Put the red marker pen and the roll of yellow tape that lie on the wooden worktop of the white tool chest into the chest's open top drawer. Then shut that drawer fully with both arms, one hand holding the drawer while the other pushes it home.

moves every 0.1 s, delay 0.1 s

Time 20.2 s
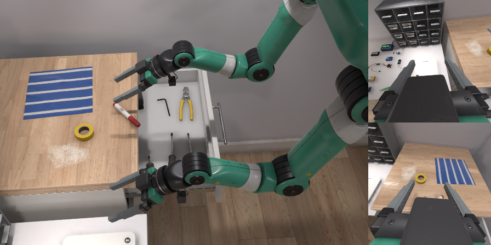C550 R452741482416554494493500600080e563722490 L459741383416554494493500600080e570722390

hold
B501502497
B504506488
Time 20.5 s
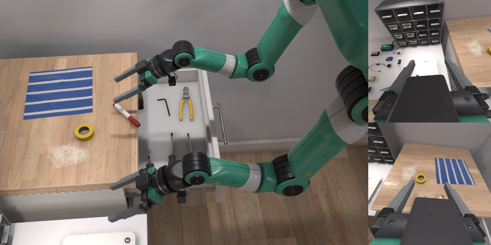C550 R452741483416554495494500600080e563722490 L459741383416554494493500600080e570722390

B509512476
B514519464
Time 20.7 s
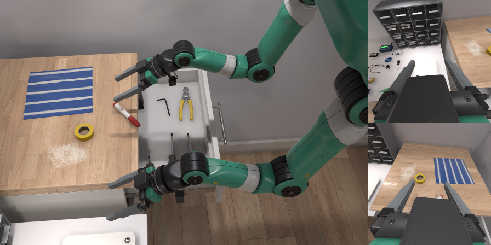C550 R452741484416554496496500600080e563722489 L457741384416554496496500600080e569722389

B519525452
B523530442
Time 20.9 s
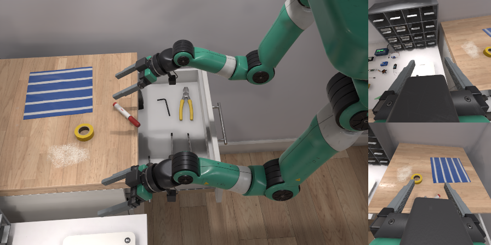C550 R452741487416554501501500600080e563722487 L451741388416554501501500600080e564722387

B526533434
B529536428
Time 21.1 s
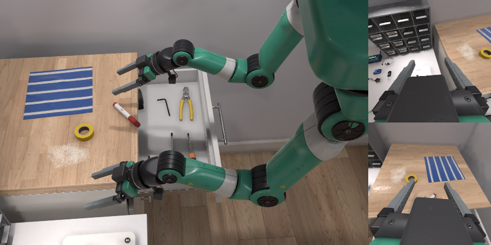C550 R452741493416554508510500600080e563722483 L442741393416554508510500600080e555722383

B531538423
B532540420
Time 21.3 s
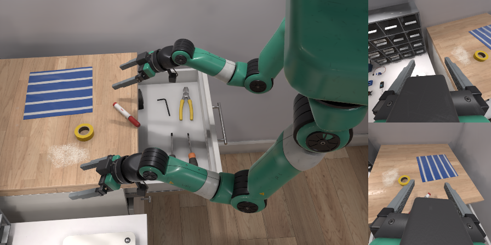C550 R453741499417554517521500598080e562722477 L432741401417554517521500598080e544722379

B532540419
B532540420
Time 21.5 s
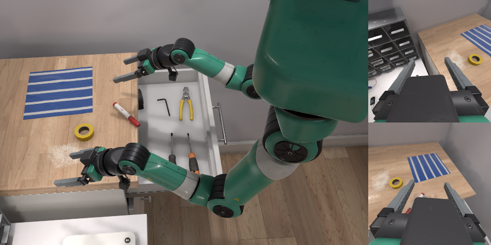C550 R454741504419554524529500596080e560722472 L425741409419554524529500596080e531722376

B531538423
B529536429
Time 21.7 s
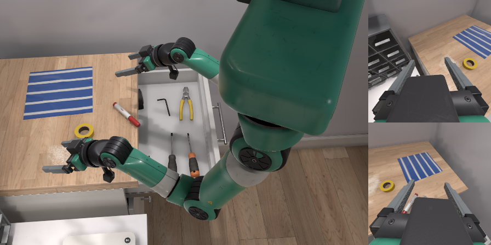C550 R457741513424554536543500590080e558722466 L414741423424554536543500590080e518722375

B526532436
B522528444
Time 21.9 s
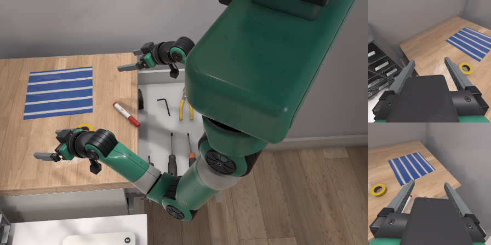C550 R459741518428554544552500586080e555722462 L408741433428554543552500586080e506722375

B518524453
B513518464
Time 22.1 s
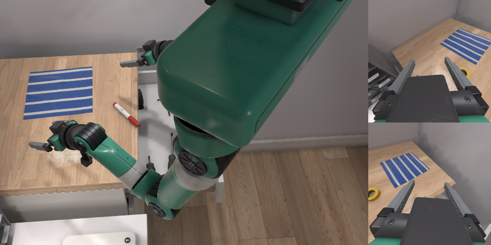C550 R461741522430554548557500582080e553722458 L404741440431554548557500582080e496722376

B508512476
B504506489
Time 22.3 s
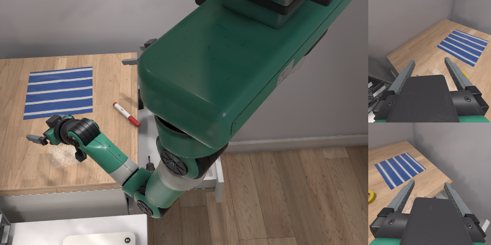C550 R463741525434554552562500578080e551722456 L401741447434554552562500578080e489722377

hold
hold
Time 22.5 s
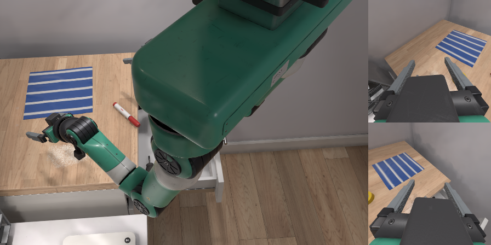C550 R464741525435554553563500578080e550722455 L401741448435554553563500578080e487722378

hold
hold
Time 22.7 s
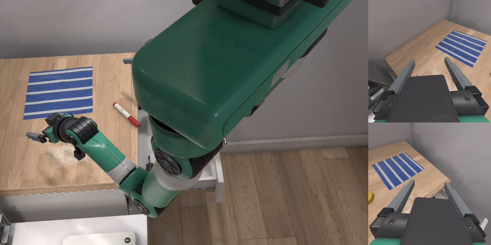C550 R464741525434554553563500578080e550722455 L401741448435554553563500578080e487722378

R499503494500501500466 L504503503500501500500
R498507487501502501500 L509507507500502500500
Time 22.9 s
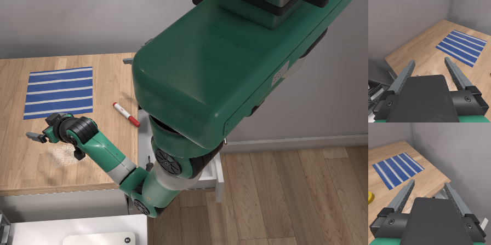C550 R464741525435554553563500578080e550722455 L401741448435554553563500578080e487722378

R495513475500503501500 L517514513499505499500
R493518465500504500500 L523519519499507498500
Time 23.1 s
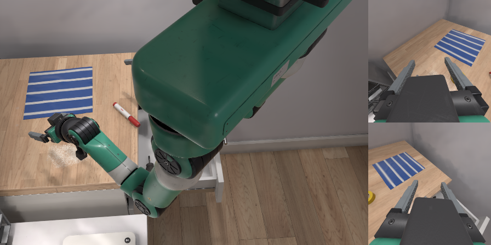C550 R463743522435553555564500577055e551722454 L403743449435554554564500577080e488722378

R492523458499505499500 L528524523497508497500
R492527455499505499500 L530527523496508496500
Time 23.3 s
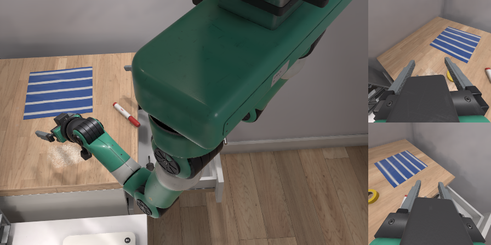C550 R462746516437553556566500575046e552723451 L407747453439555556568500574080e489722378

R492529455499505499500 L531530523494508494500
R492531456500505499500 L530531522493508493500
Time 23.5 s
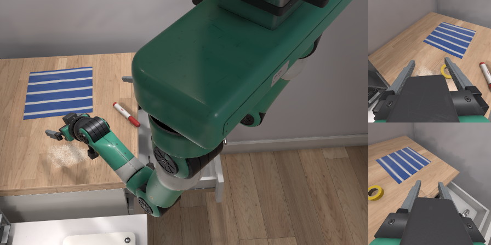C550 R461751507439554558569500572046e553724447 L413752457443558558571500570080e490722378

R492531459500504500500 L528531521493507493500
R493530462499504500500 L525530518494507494500
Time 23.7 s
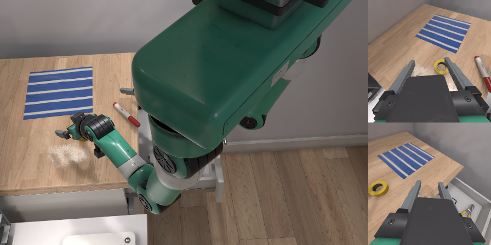C550 R459755501441554560571500571046e553724445 L417756460447562558574500568080e491722380

R495524470499503500500 L520525514495506496500
R496517479 L513517510497504497500
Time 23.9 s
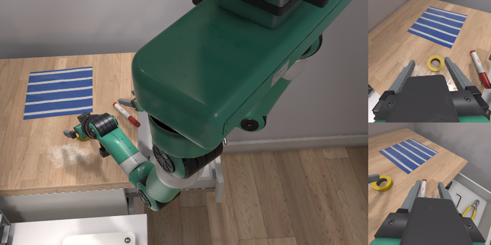C550 R458762493443554561573500568046e553724443 L423763464453567557577500564080e490721382

R498509489 L507508506
L503503502499501499500
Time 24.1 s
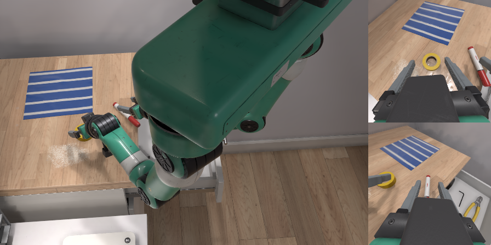C550 R457765489444554562574500567046e552724442 L425766466455569557579500562080e490721383

hold
hold
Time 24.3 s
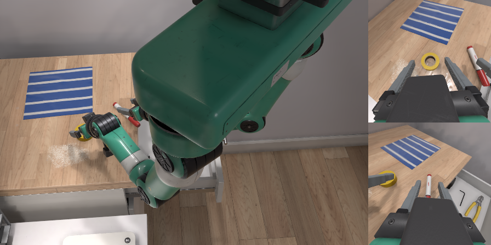C550 R457765489443555562574500568046e552724442 L426766466456570557579500562080e490721383

R500500500500501500500
hold
hold
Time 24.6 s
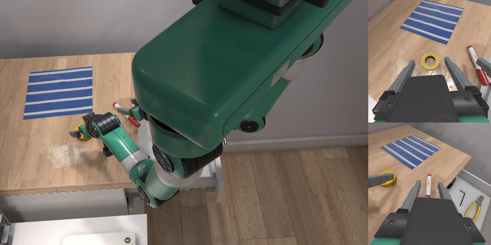C550 R457765489444555562574500567046e551724442 L426766466456570556579500561080e490721383

hold
R499504502498500498500 L499504502499500499500
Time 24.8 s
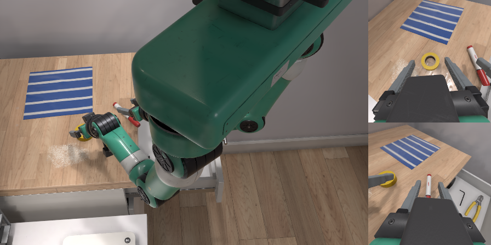C550 R457765489444555562574500567046e551724442 L425766466456570556579500561080e490721383

R497509503496499497500 L498509504498500498500
R494516506493499494500 L495516508495500496500
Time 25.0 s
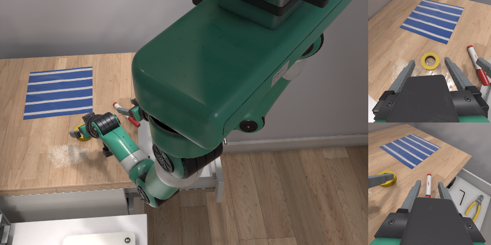C550 R457766489445556562574500567046e551724442 L425767467456570556579500561080e490721384

R493521507491500492500 L493520510494500495500
R492523508490500491500 L492521511494500495500
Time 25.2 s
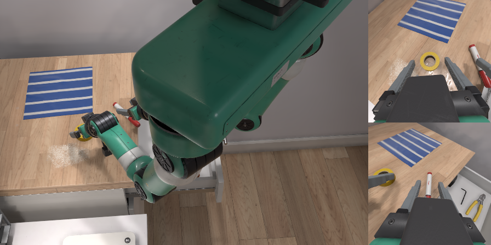C550 R456769490446561559574500568046e549723443 L425770468458573554579500561080e488720386

R493521507491500492500 L493519510496500496500
R496516505493500494500 L496515507497500498500
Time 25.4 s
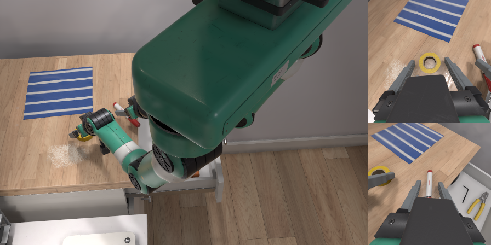C550 R455773491449566556574500567046e544722444 L423773470460576552579500561080e485717390

R497510503495500496500 L497509504
R499505501 L499504502
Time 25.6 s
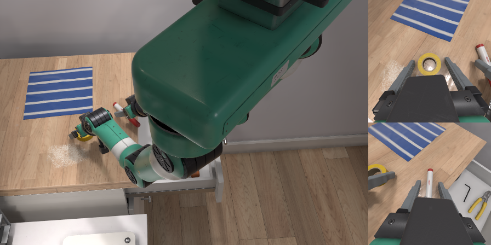C550 R453776492453571552574500567046e541720446 L422777472461577550579500561080e482715393

hold
hold
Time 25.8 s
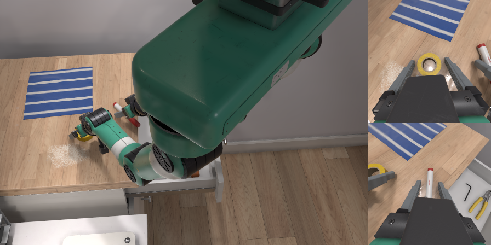C550 R453777493453572551574501567046e540719447 L422777472461578550579500561080e482714394

R500500500500500499460 L500500500500500500460
R500500500500500499460 L500500500500500500460
R500501500500500500460 L500500500500500500460
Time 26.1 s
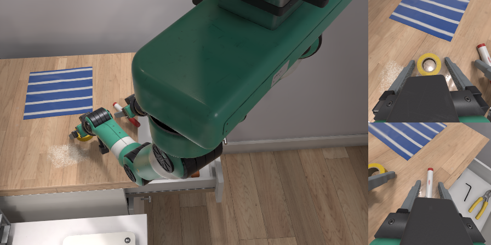C550 R453777493453572551574500567046e539719447 L422777472461578550579500561080e482714394

L500500500500500500460
R500501500500500500468 L500500500500500500490
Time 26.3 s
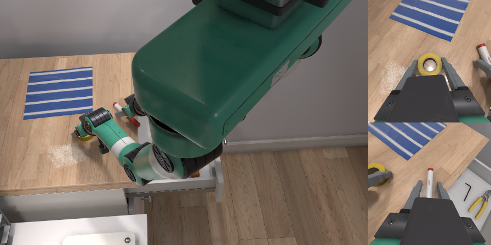C550 R453777493454573551574500567032e539719447 L422777472461578550579500561061e482714394

L500500500500500500490
L500500500500500500490
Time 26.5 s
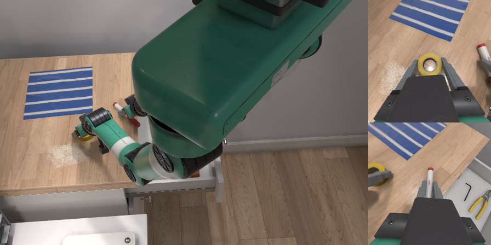C550 R453777493454573551574500567016e539719447 L422777472461578550579500561061e482714394

hold
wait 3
R500494500501500502500 L500496500
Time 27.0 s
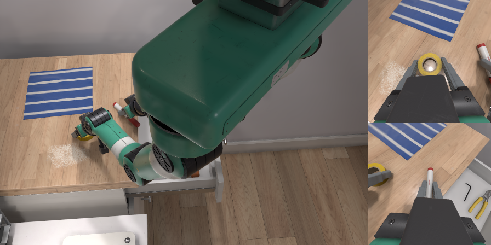C550 R453777493454573551574500567016e539719447 L422777472461578550579500561061e482714394

R500488501503499503500 L501492500
R502481504504496504500 L505485504501501500500
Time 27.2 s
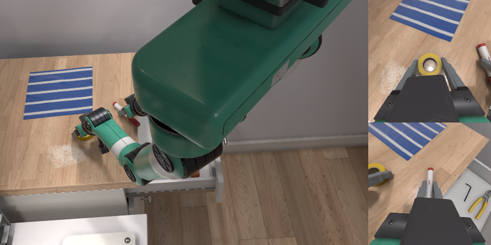C550 R453776493453572551574501567016e539719447 L422777472461578550579500561061e482714394

R505477509504492504500 L510480508502502501500
R510477515503486503500 L520478516503505502500
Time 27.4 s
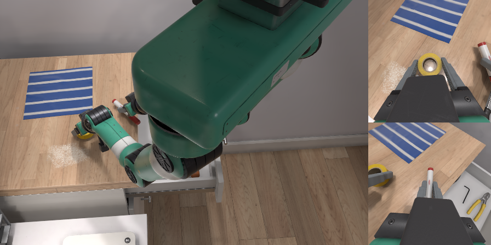C550 R453773493450569552572500569016e542720446 L423774472461577550579500561061e482715394

R513480518502482502500 L530479523504508503500
R515484521501479501500 L537483528504510503500
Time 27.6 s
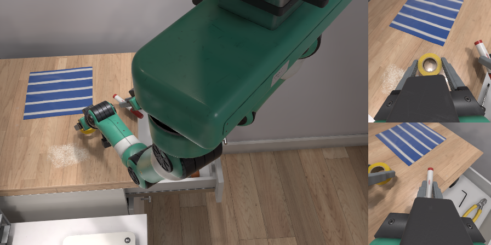C550 R455769496444568548565500576016e546722447 L427770475462576553581500558061e484715393

R516489521501478502500 L540488530504510502500
R516493521502478503500 L540493530502510501500
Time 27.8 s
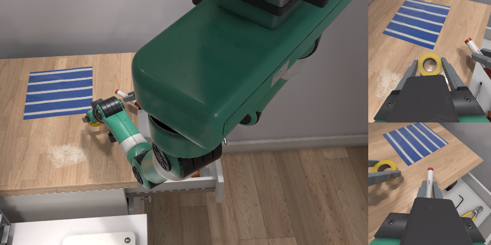C550 R458766500438567540555501584016e550723448 L434767481464574557585500553061e487716393

R515496519503479504500 L538496529501510500500
R511497515502484504500 L531498523501508500500
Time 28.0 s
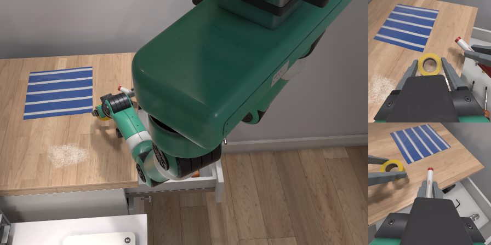C550 R461765504432566532542501591016e553724450 L441765486467573560588500548061e489716395

R507498510502489503500 L522500515501506500500
R503499505501494502500 L512500507
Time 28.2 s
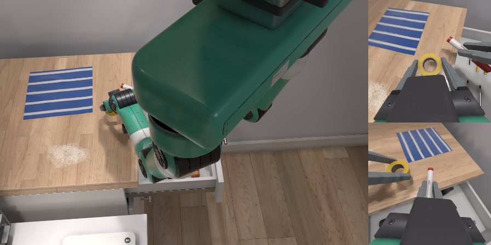C550 R463764506427563525533500594016e555724451 L447765490470572562590500544061e490716397

hold
hold
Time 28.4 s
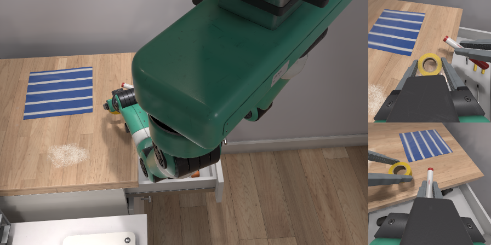C550 R464764507425562523530500595016e555724452 L449765491471572563591500542061e491716397

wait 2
B498495505
B495487513
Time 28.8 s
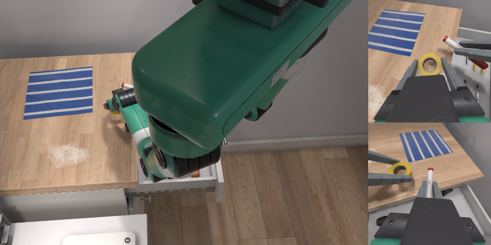C550 R464764507425562523530500595016e555723452 L449765491471572563591500542061e491716397

L501500501 B491478523
B488469533
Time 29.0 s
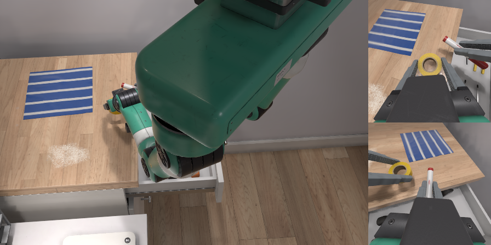C550 R464764507425562523529500596016e557723454 L449765491471572563590500543061e493716397

R501500500 B485461542
B482453550
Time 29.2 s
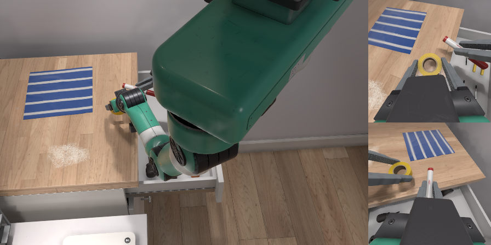C550 R465764507424562519524500597016e560723458 L451765490467572561588500547061e499715399

B480447556
B479441562
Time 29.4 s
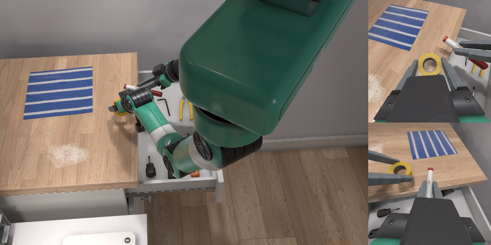C550 R467764506423562514517500598016e565723464 L453765489463572559585500553061e508715401

B478437566
B477434570
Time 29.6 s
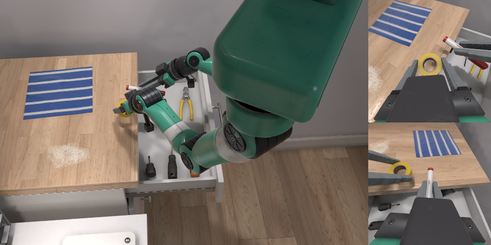C550 R469764506422562507509500600016e570723472 L457765487458572555580500560061e519715405

B476433571
B476432572
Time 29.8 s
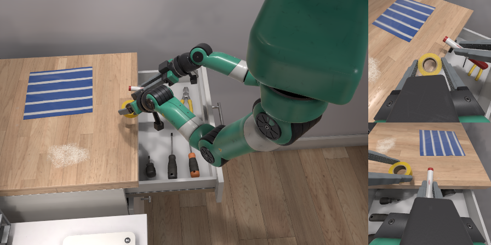C550 R471764506422562499498500600016e575723483 L461765486453572551573500568061e531715410

B476433570
B477435568
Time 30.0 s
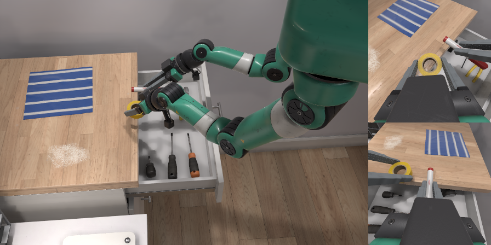C550 R473764506422562491488500599016e579723494 L466765485448572546566500575061e543715417

R500500500 B478439564
B480444559
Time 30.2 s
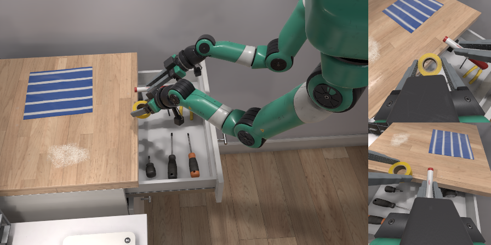C550 R475764506423562485481500598016e582723505 L469765485445572542560500580061e554715425

B482451553
B484458546
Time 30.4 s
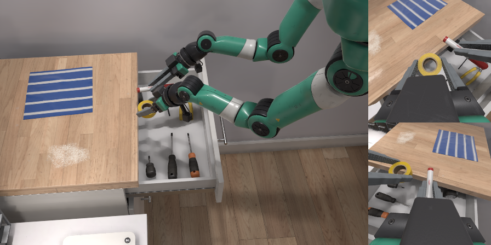C550 R478764507426562476470500595016e584723515 L474765486440572535550500586061e563715433

B486465537
B489473528
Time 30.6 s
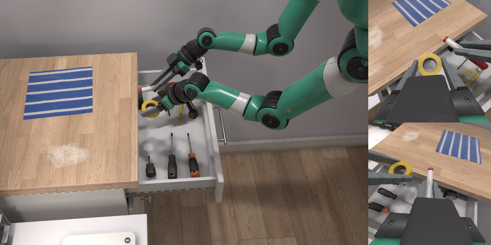C550 R479764507427562471463500593016e585723523 L477765486438572531544500590061e569715439

B493483519
B497492509
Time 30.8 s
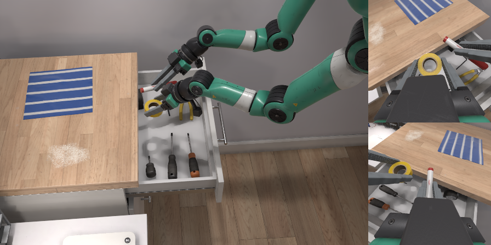C550 R480764508429562468459500591016e585723528 L479765486437572528540500592061e573715444

hold
hold
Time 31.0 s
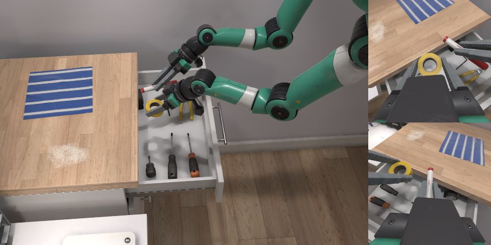C550 R480764508429562467457500590016e585723530 L480765486436572527539500592061e575715445

hold
hold
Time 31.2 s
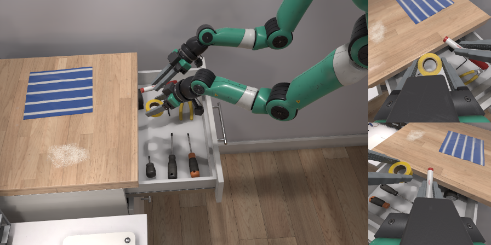C550 R480764508429562467457500590016e585723530 L479765486436572527539500592061e575715445

hold
R500503500 L500503500
R500508500e500508500 L500508500e500508500
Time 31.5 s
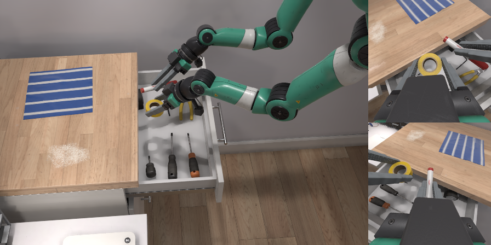C550 R480764508429562467457500590016e585723529 L479765486436572527539500592061e574715445

R500515500e500516500 L500515500e500516500
R500523500e500523500 L500523500e500523500
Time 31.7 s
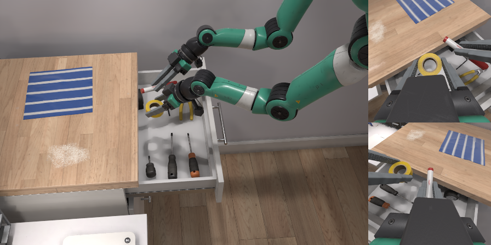C550 R480765508429562467457500590016e585724530 L479766486436572527539500592061e574716445

R500528500e500524500 L500528500e500524500
R500529500e500524500 L500529500e500524500
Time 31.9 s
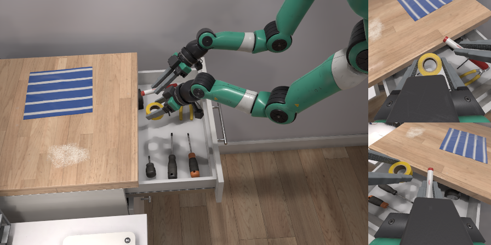C550 R480769508429562467457500590016e585728530 L480770486436572527539500592061e575720445

R500527500e500524500 L500527500e500524500
R500525500e500524500 L500525500e500524500
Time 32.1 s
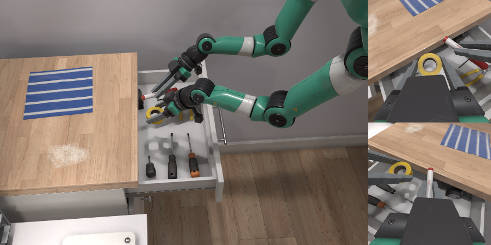C550 R480773508429562467457500590016e585732530 L479774486436572527539500592061e574724445

R500524500e500524500 L500524500e500524500
R500523500e500524500 L500522500e500524500
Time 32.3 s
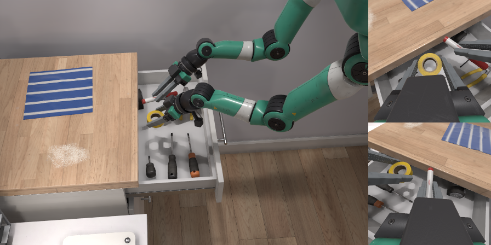C550 R480780508429562467457500590016e585737530 L480780486436572527539500592061e574729445

R500523500e500524500 L500523500e500524500
R500523500e500524500 L500523500e500524500
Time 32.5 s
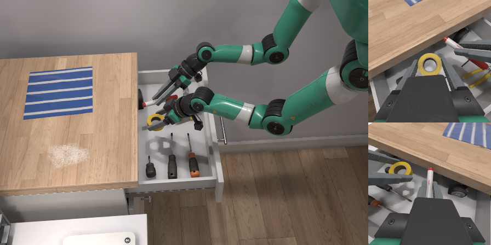C550 R480784508429562467457500590016e585741530 L480785486436572527539500592061e574733445

R500524500e500524500 L500525500e500524500
R500524500e500524500 L500524500e500524500
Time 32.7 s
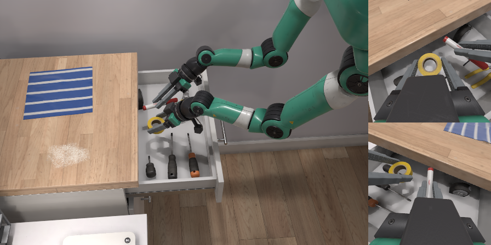C550 R480788508429562467457500590016e585746530 L480789486436572527539500592061e574737445

R500524500e500524500 L500523500e500524500
R500523500e500524500 L500522500e500524500
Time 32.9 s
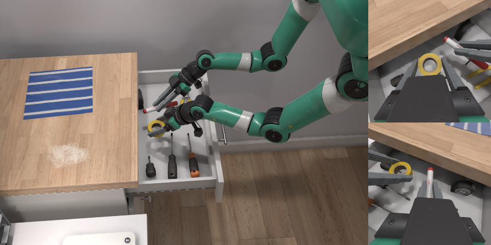C550 R480793508429562467457500590016e585750530 L480794486436572527539500592061e574742445

R500521500e500524500 L500521500e500524500
R500517500e500524500 L500518500e500524500
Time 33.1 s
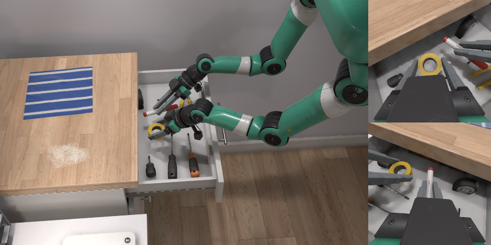C550 R480796508429562467457500590016e585754530 L480797486436572527539500592061e574746445

R500511500e500517500 L500511500e500517500
hold
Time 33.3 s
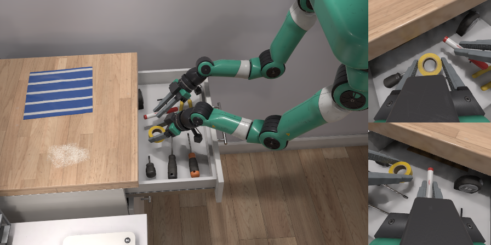C550 R480800508429562467457500590016e585759530 L480801486436572527539500592061e574751445

hold
hold
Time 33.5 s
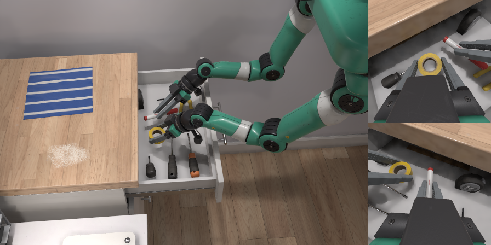C550 R480802508429562467457500590016e585761530 L480802486436572527539500592061e575753445

hold
L500501500
R496502500501500499500 L501503500499500499500
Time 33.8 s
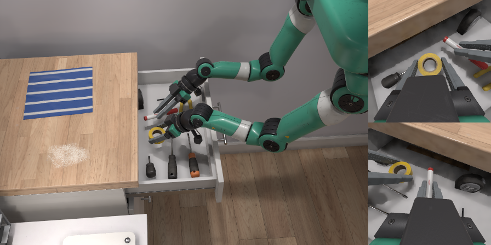C550 R480802508429562467457500590016e585761530 L480802486436572527539500592061e575753445

R490504500501500497500 L501507499499500497500
R481509499502500495500 L502512499498500495500
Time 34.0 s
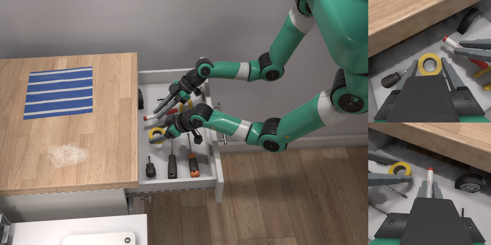C550 R480802508430563467457500590016e584761530 L480803486437573526539500592061e574753445

R474513498503500493500 L502516498498500494500
R472516498504500492500 L502517499498500495500
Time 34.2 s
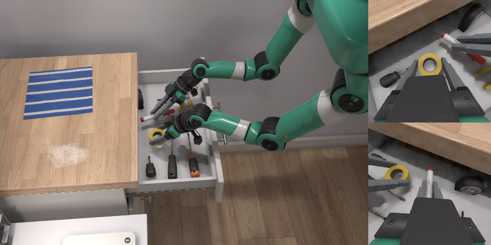C550 R477803508431565467457500590016e580759529 L480805486438574526539500592061e573752446

R474516498504500493500 L500516499
R481517499503500495500 L499514500
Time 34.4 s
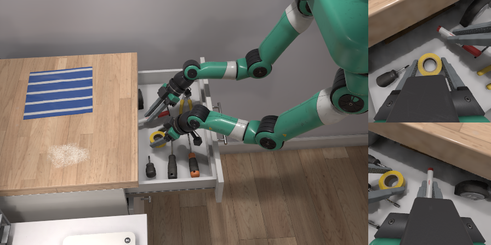C550 R470807507435570469457500590016e573756529 L480808486441577525539500592061e572751446

R489516499502500497500 L499512500
R495513499 L499509500
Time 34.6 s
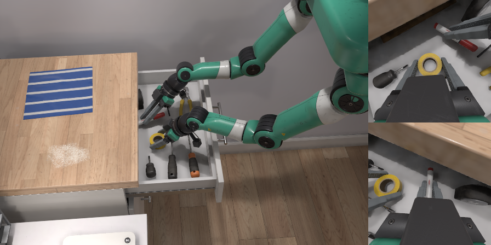C550 R467810507437572470457500590016e566753528 L480811486442577524539500592061e571750447

R498509500500500500518 L499506500500500500514
R499506500500500500500 L499503500500500500513
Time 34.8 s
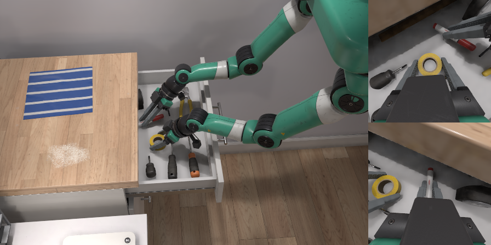C550 R466812507438573471457500590016e564752528 L480813486442577525539500592061e570750447

hold
L500501500
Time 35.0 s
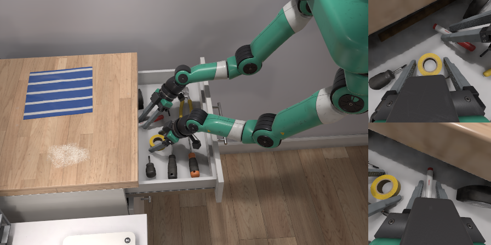C550 R466813507438573470457500590034e563751528 L480813486442577524539500592074e570749447

hold
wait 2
R501495501501498501500 L501496499
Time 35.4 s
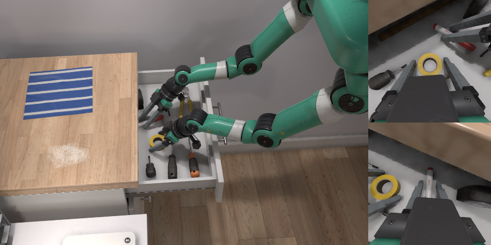C550 R466813507438573471457500590034e563751528 L480813486442577525539500592074e570749447

R503489502502497502500 L503490499500500501500
R507480502504495505500 L506479498501500504500
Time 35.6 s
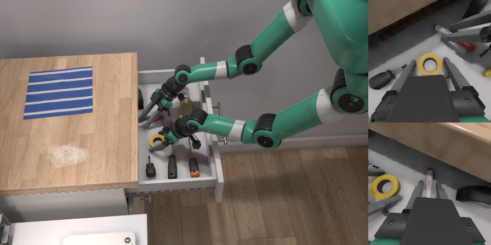C550 R466813507438572470457500590034e563751528 L480813486442577524539500592074e570750447

R511473502505493508503 L509470498503500507460
R515467501505491513500 L512461497505499511460
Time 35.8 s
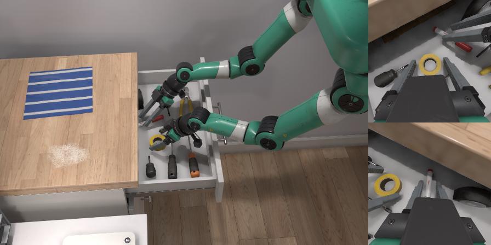C550 R467808508436571470453495588034e566753528 L481808485439576525539500592074e572751446

R518465500505490516500 L514455495506498514460
R522464499506489518500 L519453490506497516460
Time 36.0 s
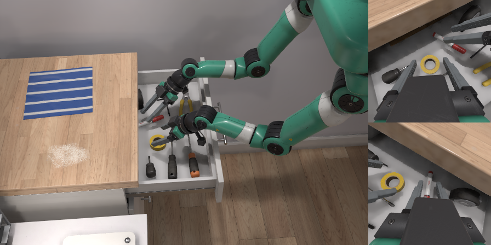C550 R470804508434568469450490586035e571756529 L482803485436572527538500592071e578755444

R526463499507490518500 L524455483506497516460
R532464501509491518500 L532464476505496513460
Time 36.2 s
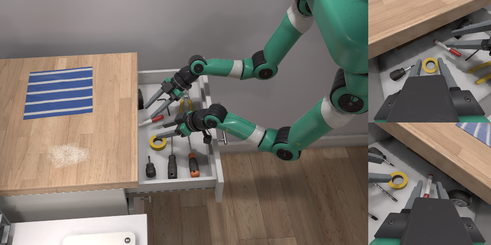C550 R475796508428560467445479581037e578759529 L487792483427562528536500593035e585758441

R538466503511492518500 L538473471504494510472
R545472504514492516500 L543485468502493507500
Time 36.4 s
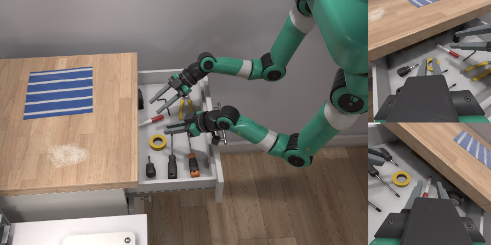C550 R480789508423554466444468576037e586761530 L493786478422556528534500594006e593761437

R548478505516493513500 L546492466501493504500
R551486505518494510500 L548497466500494502500
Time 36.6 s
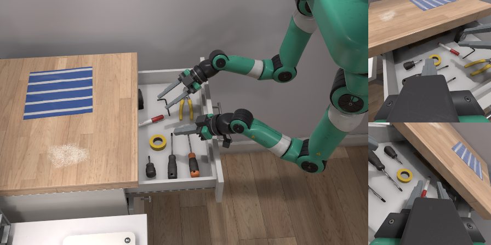C550 R487785509420550467444459572037e596763530 L499784474419553526531500595000e603763433

R552493506519494508500 L550498465500494500500
R553497506521494506500 L550499466500493499500
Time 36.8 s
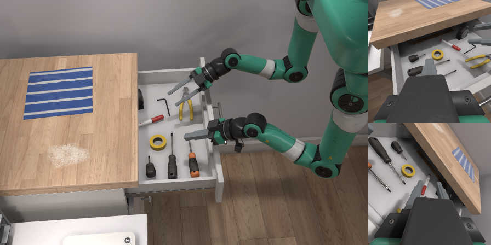C550 R498781510418549470445445562037e606763530 L509783466417552523527500596000e612763429

R553499507522494504500 L550500466500493498500
R553500507522494502500 L549505468499493497500
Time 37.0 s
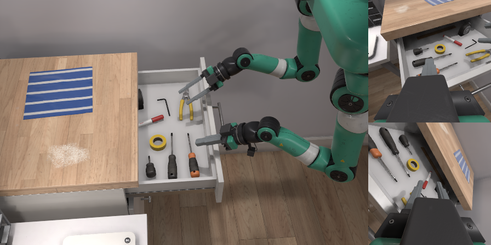C550 R508781511417550473444436552037e616762530 L519782460417552519523500597000e622762425

R553504507521494499500 L548512470499494494500
R553512507520493497500 L546522474498495492500
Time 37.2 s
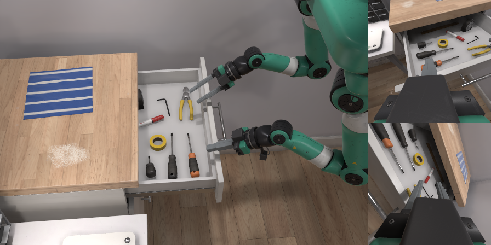C550 R518781512418552477443429541037e626760531 L528783454418554516519500598000e631760420

R553521506520493495500 L541531478498496491500
R550530506518492494500 L533539484498497492500
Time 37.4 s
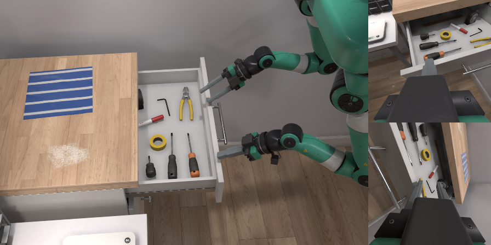C550 R527783514420557481440426529037e634757534 L536787449420559513516500599000e639756417

R544537505517491495500 L522543489499497494500
R531542504515490498500 L511545494500498496500
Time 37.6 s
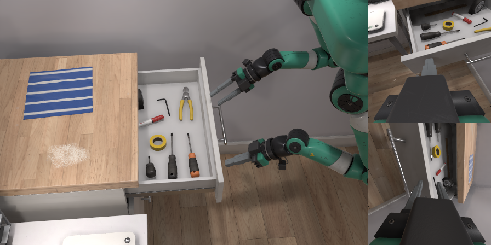C550 R536789515423562484436425518037e641753538 L542795447423563511514500599000e643754414

R519543502514490500500 L504543497
R509536501510492501500 L500534499500500499500
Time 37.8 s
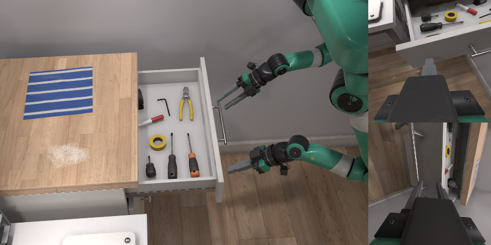C550 R542797515425564485434425506037e645750543 L544803446424564510513500599000e644753413

R503526500507494501500 L499524500
R501514500 L500512500
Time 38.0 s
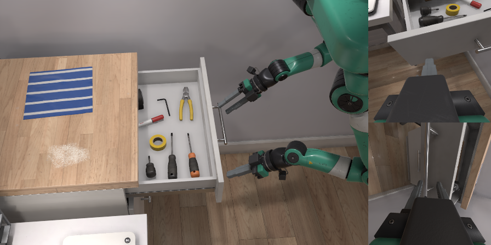C550 R543803515425565485435424498037e645749545 L543809446424565510513500599000e644753414

hold
R500501500
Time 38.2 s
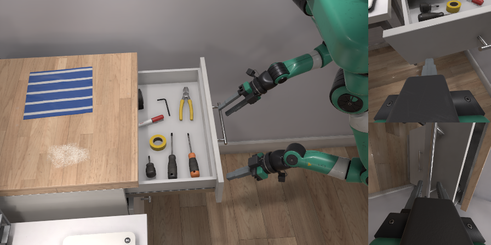C550 R543805515425564485435424495037e645749545 L543811445424565510513500599000e643754414

L500500500
hold
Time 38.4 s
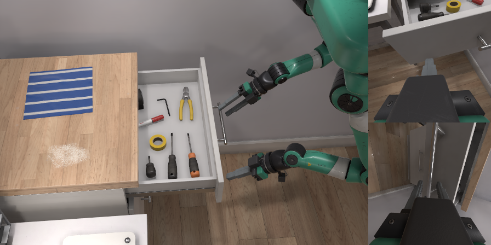C550 R543805515425565485435424495037e645749545 L543811446424565510513500599000e643754414

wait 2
R498502500 L498500500
R495504499 L495500500
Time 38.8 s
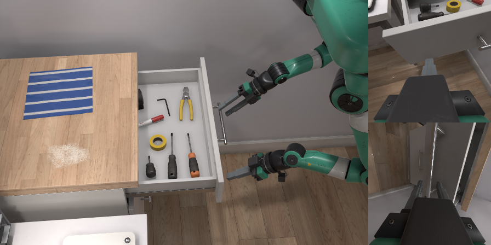C550 R543805515425565485435424496037e645750545 L543811445425565510513500599000e643754414

R492507498 L491500500
R489508498 L488500500
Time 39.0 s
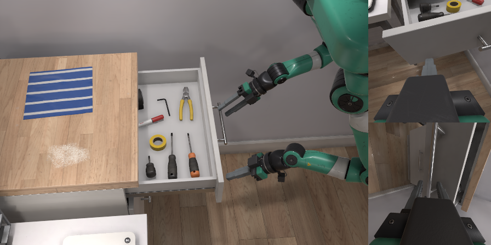C550 R543806515425565485435424496037e644750544 L543811445425565510513500599000e643754415

R490509498501501500500 L489500500500501500500
R492506498 L492500500
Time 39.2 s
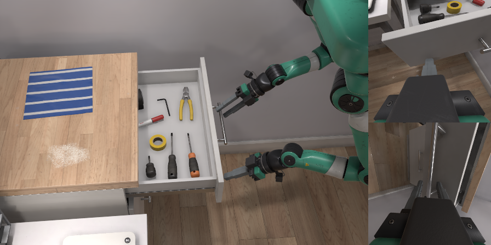C550 R541808515425565485435424496037e643751543 L541811446424565510513500599000e642755417

R496504499 L496500500
hold
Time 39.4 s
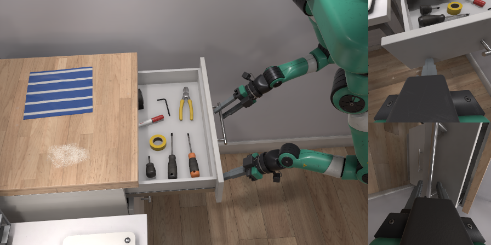C550 R539809514425565486435424496037e641752543 L539811446425565511514500599000e641756418

hold
R500500500500500500463
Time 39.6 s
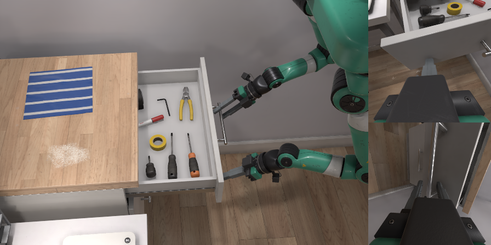C550 R539809514425565486435424496037e640753543 L539811446425565511514500599000e641756419

L499500500
hold
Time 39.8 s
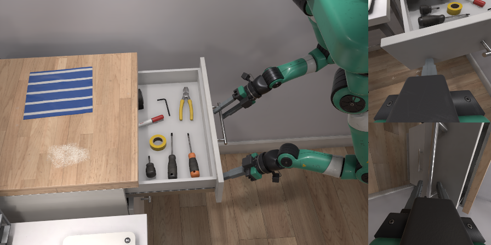C550 R539809514425565486435424496037e640753543 L538811446425565511514500599000e641756419

hold
hold
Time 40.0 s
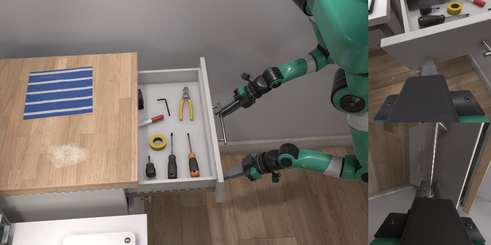C550 R539809514425565486435424496014e640753543 L538811446425565511514500599000e641756419

hold
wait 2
R492500499 L490500499
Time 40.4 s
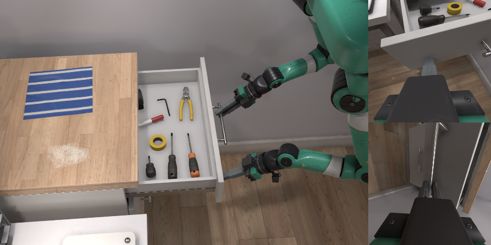C550 R539809514425565486435424496012e640753543 L538811446425565511514500599000e641756419

R482500498 L478500498
R467500497 L463500497
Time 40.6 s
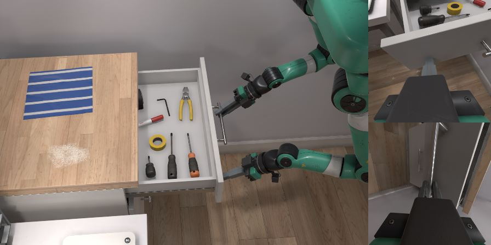C550 R538809514425565486435424496012e640753543 L537811445425565511514500599000e640756419

R456500497 L452500496
R448500496 L444500496
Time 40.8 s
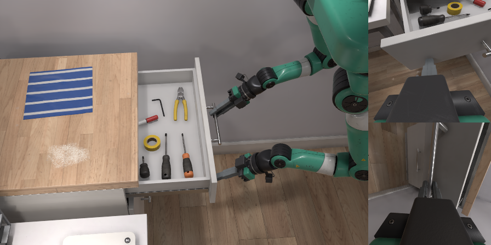C550 R531809514425565486435424495012e636755539 L531811445425565511514500599000e637758423

R444500496 L440500495
R441500495 L438500495
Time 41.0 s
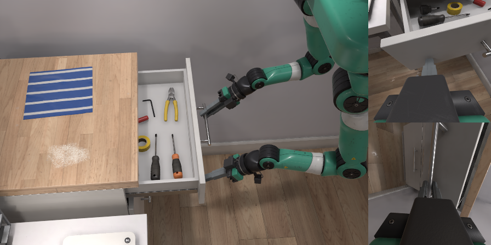C550 R524809513425565486435424495012e629759535 L524811445425565511514500599000e629761426

R441500495 L438500495
R442500495 L438500495
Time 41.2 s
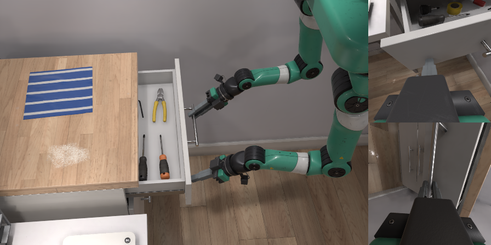C550 R510809513425565486435424496012e619762532 L510811444425565511514500599000e619763429

R442500495 L439500495
R443500495 L439500495
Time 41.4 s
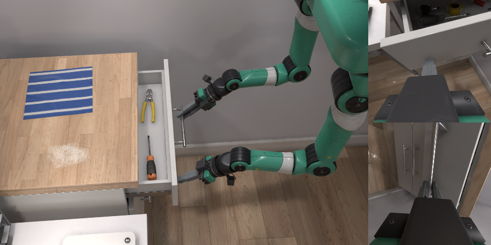C550 R499809512425564486435424496012e608763530 L498811443425565511514500599000e608763430

R444500496 L440500495
R448500496 L444499496
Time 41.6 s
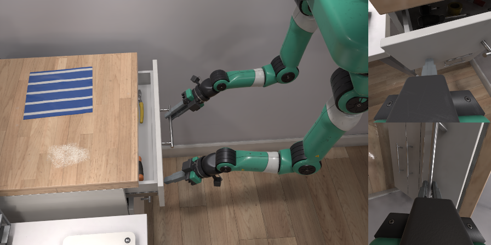C550 R488809511425564486436424496012e597763529 L487811442425565511514500599000e597762431

R453500496 L450499496
R463500497 L460499497
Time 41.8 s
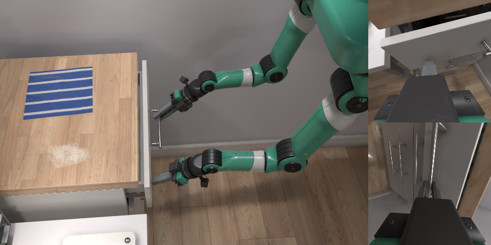C550 R477809510425564486436423496012e586761527 L477811441425565511514500599000e586759431

R472500497 L469500497
R482500498 L478500498
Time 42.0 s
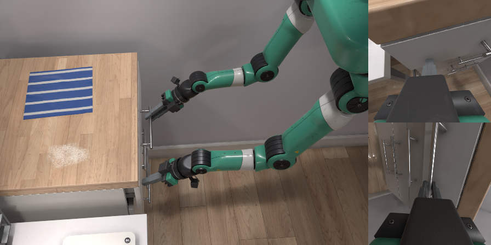C550 R470809510425564486436423496012e578759526 L470811441425565511514500599000e577756431

R488500499 L484500498
R493500499 L489500499
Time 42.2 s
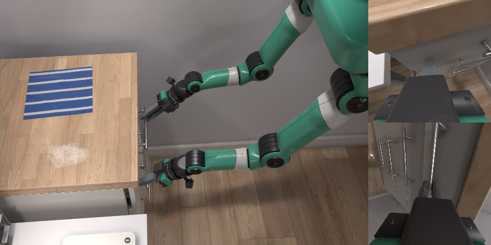C550 R467809510425564486436423496012e573757526 L466811441425565511514500599000e572753432

R496500499 L492500499
R498500499 L494500499
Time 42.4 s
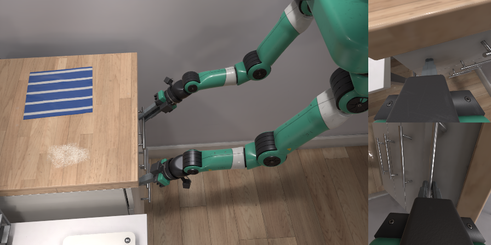C550 R465809510425564486436423496012e571756526 L464811441425565511514500599000e569751432

R499500499 L496500499
R499500499 L496500499
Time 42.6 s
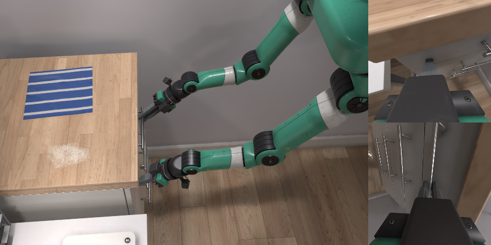C550 R464809510425564486436423496012e570755525 L464811441425565511514500599000e568750432

R499500499 L495500499
R498500499 L495500499
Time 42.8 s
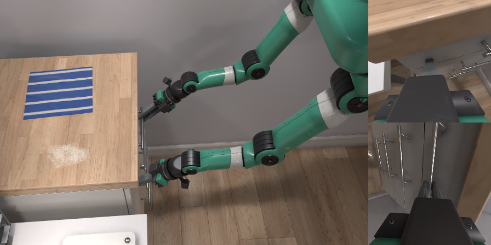C550 R464809510425564486436424496012e569755525 L463811441425565511514500599000e567750432

L494500499
R497500499
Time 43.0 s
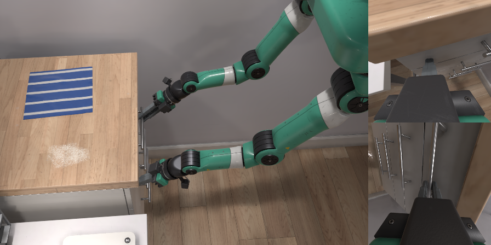C550 R464809510425564486436424496012e569754525 L463811441425565511514500599000e567750432

hold
hold
hold
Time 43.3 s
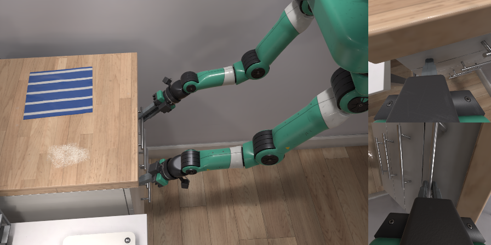C550 R464809510425564486436424496012e569754525 L463811441425565511514500599000e566749432

R497500499500500500524
R498500499
hold
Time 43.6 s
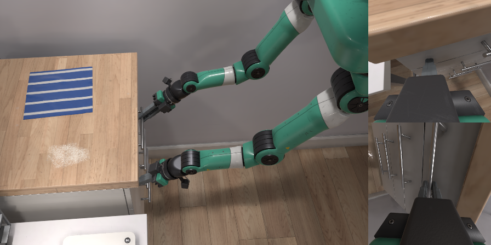C550 R464809510425564486436424496012e568754525 L463811441425565511514500599000e567750432

hold
hold
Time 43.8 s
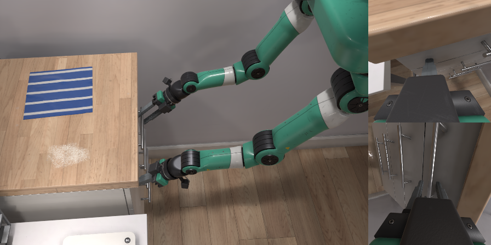C550 R464810509425564486435424496036e569754525 L463811441425565511514500599000e567750432

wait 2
L495500499
R499497500
R502495501
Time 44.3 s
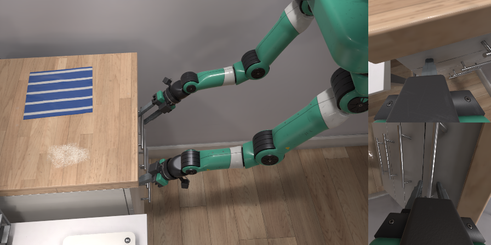C550 R464810509425564486435424496036e569754525 L463811441425565511514500599000e567750432

R507492502 L497499499
R513488502 L501499500500500501500
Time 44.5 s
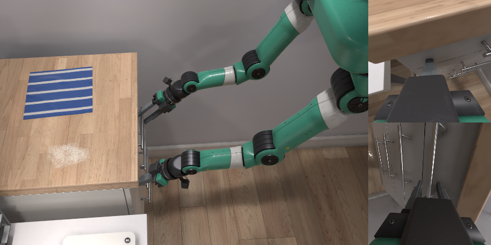C550 R464809510425564486435424496036e569755525 L463811441425565511514500599000e567750432

R521486503500500501514 L510498500500500502540
R530487503 L524496501500500502540
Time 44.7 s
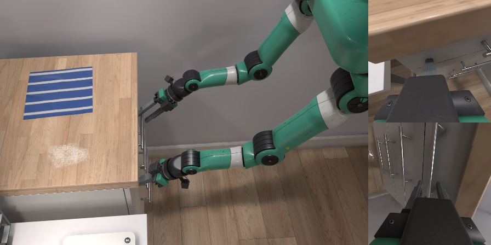C550 R466807510425564486435424496036e572756526 L463811441425565511514500599000e567750432

R538491503499500502500 L541497503500500502540
R543494503499500502500 L551495504500500502532
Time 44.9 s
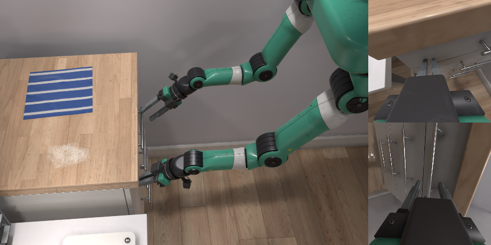C550 R471804511424564486436423496050e578759527 L466810441424564511514500599018e572753431

R544495503499500503500 L555494504500500503500
R544495503499500503500 L555494504500500503500
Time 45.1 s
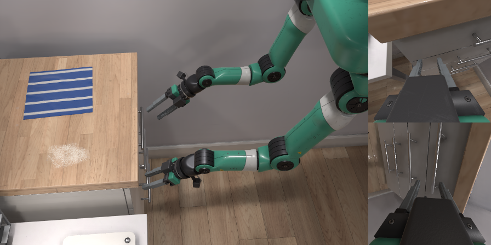C550 R479803511424563486437422496050e587761527 L475810441423563511514500599046e582758431

R538496503500499503500 L548495504500500503500
R528497502500499502500 L536496503501500502500
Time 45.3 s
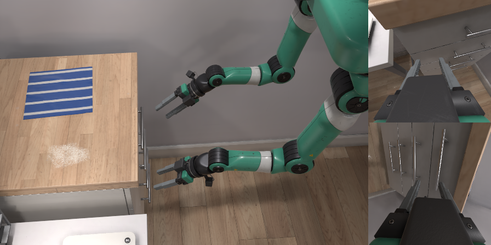C550 R487802512422561486438421497050e596763529 L485808442422561511514501599050e594761431

R516498501 L522497502
hold
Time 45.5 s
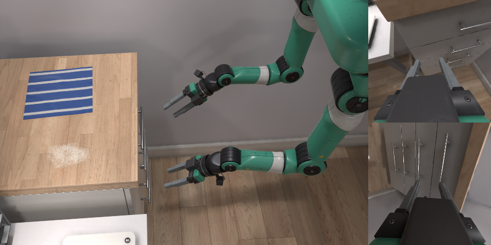C550 R493802512422560485439420496050e602763529 L493807442421560511514501599050e602763431

L503500501
hold
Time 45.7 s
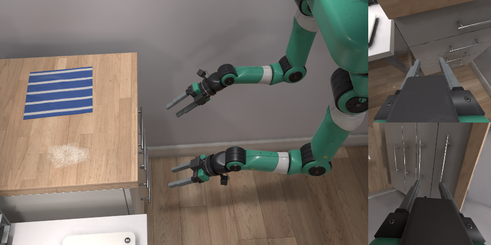C550 R495801512421560485440420496050e604763530 L495807443421560511514500599050e604763430

hold
hold
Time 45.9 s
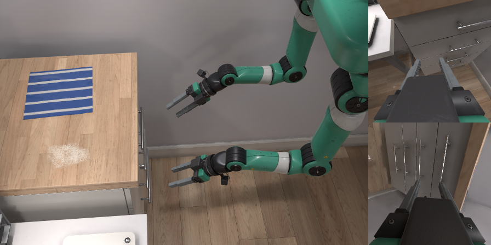C550 R495801512421560485440420496050e604763530 L495807443421560511514500599050e604763431

hold
hold
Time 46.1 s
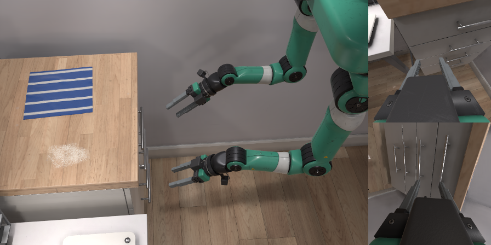C550 R495801512421560485440420496050e604763530 L495807443421560511514500599050e605763430

hold
hold
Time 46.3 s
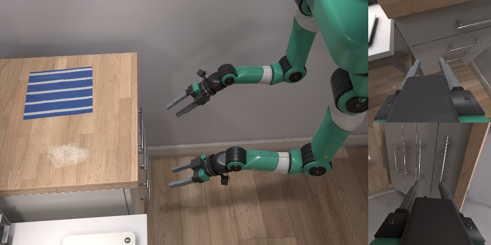C550 R495801512421560485440420496050e604763530 L495807443421560511514500599050e605763430

hold
hold
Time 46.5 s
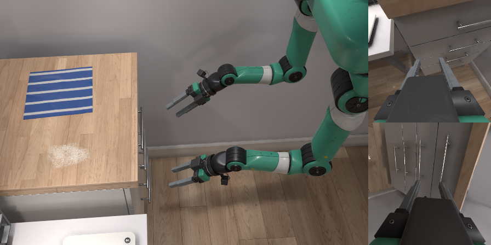C550 R495801512421560485440420496050e604763530 L495807443421560511514500599050e605763430

done
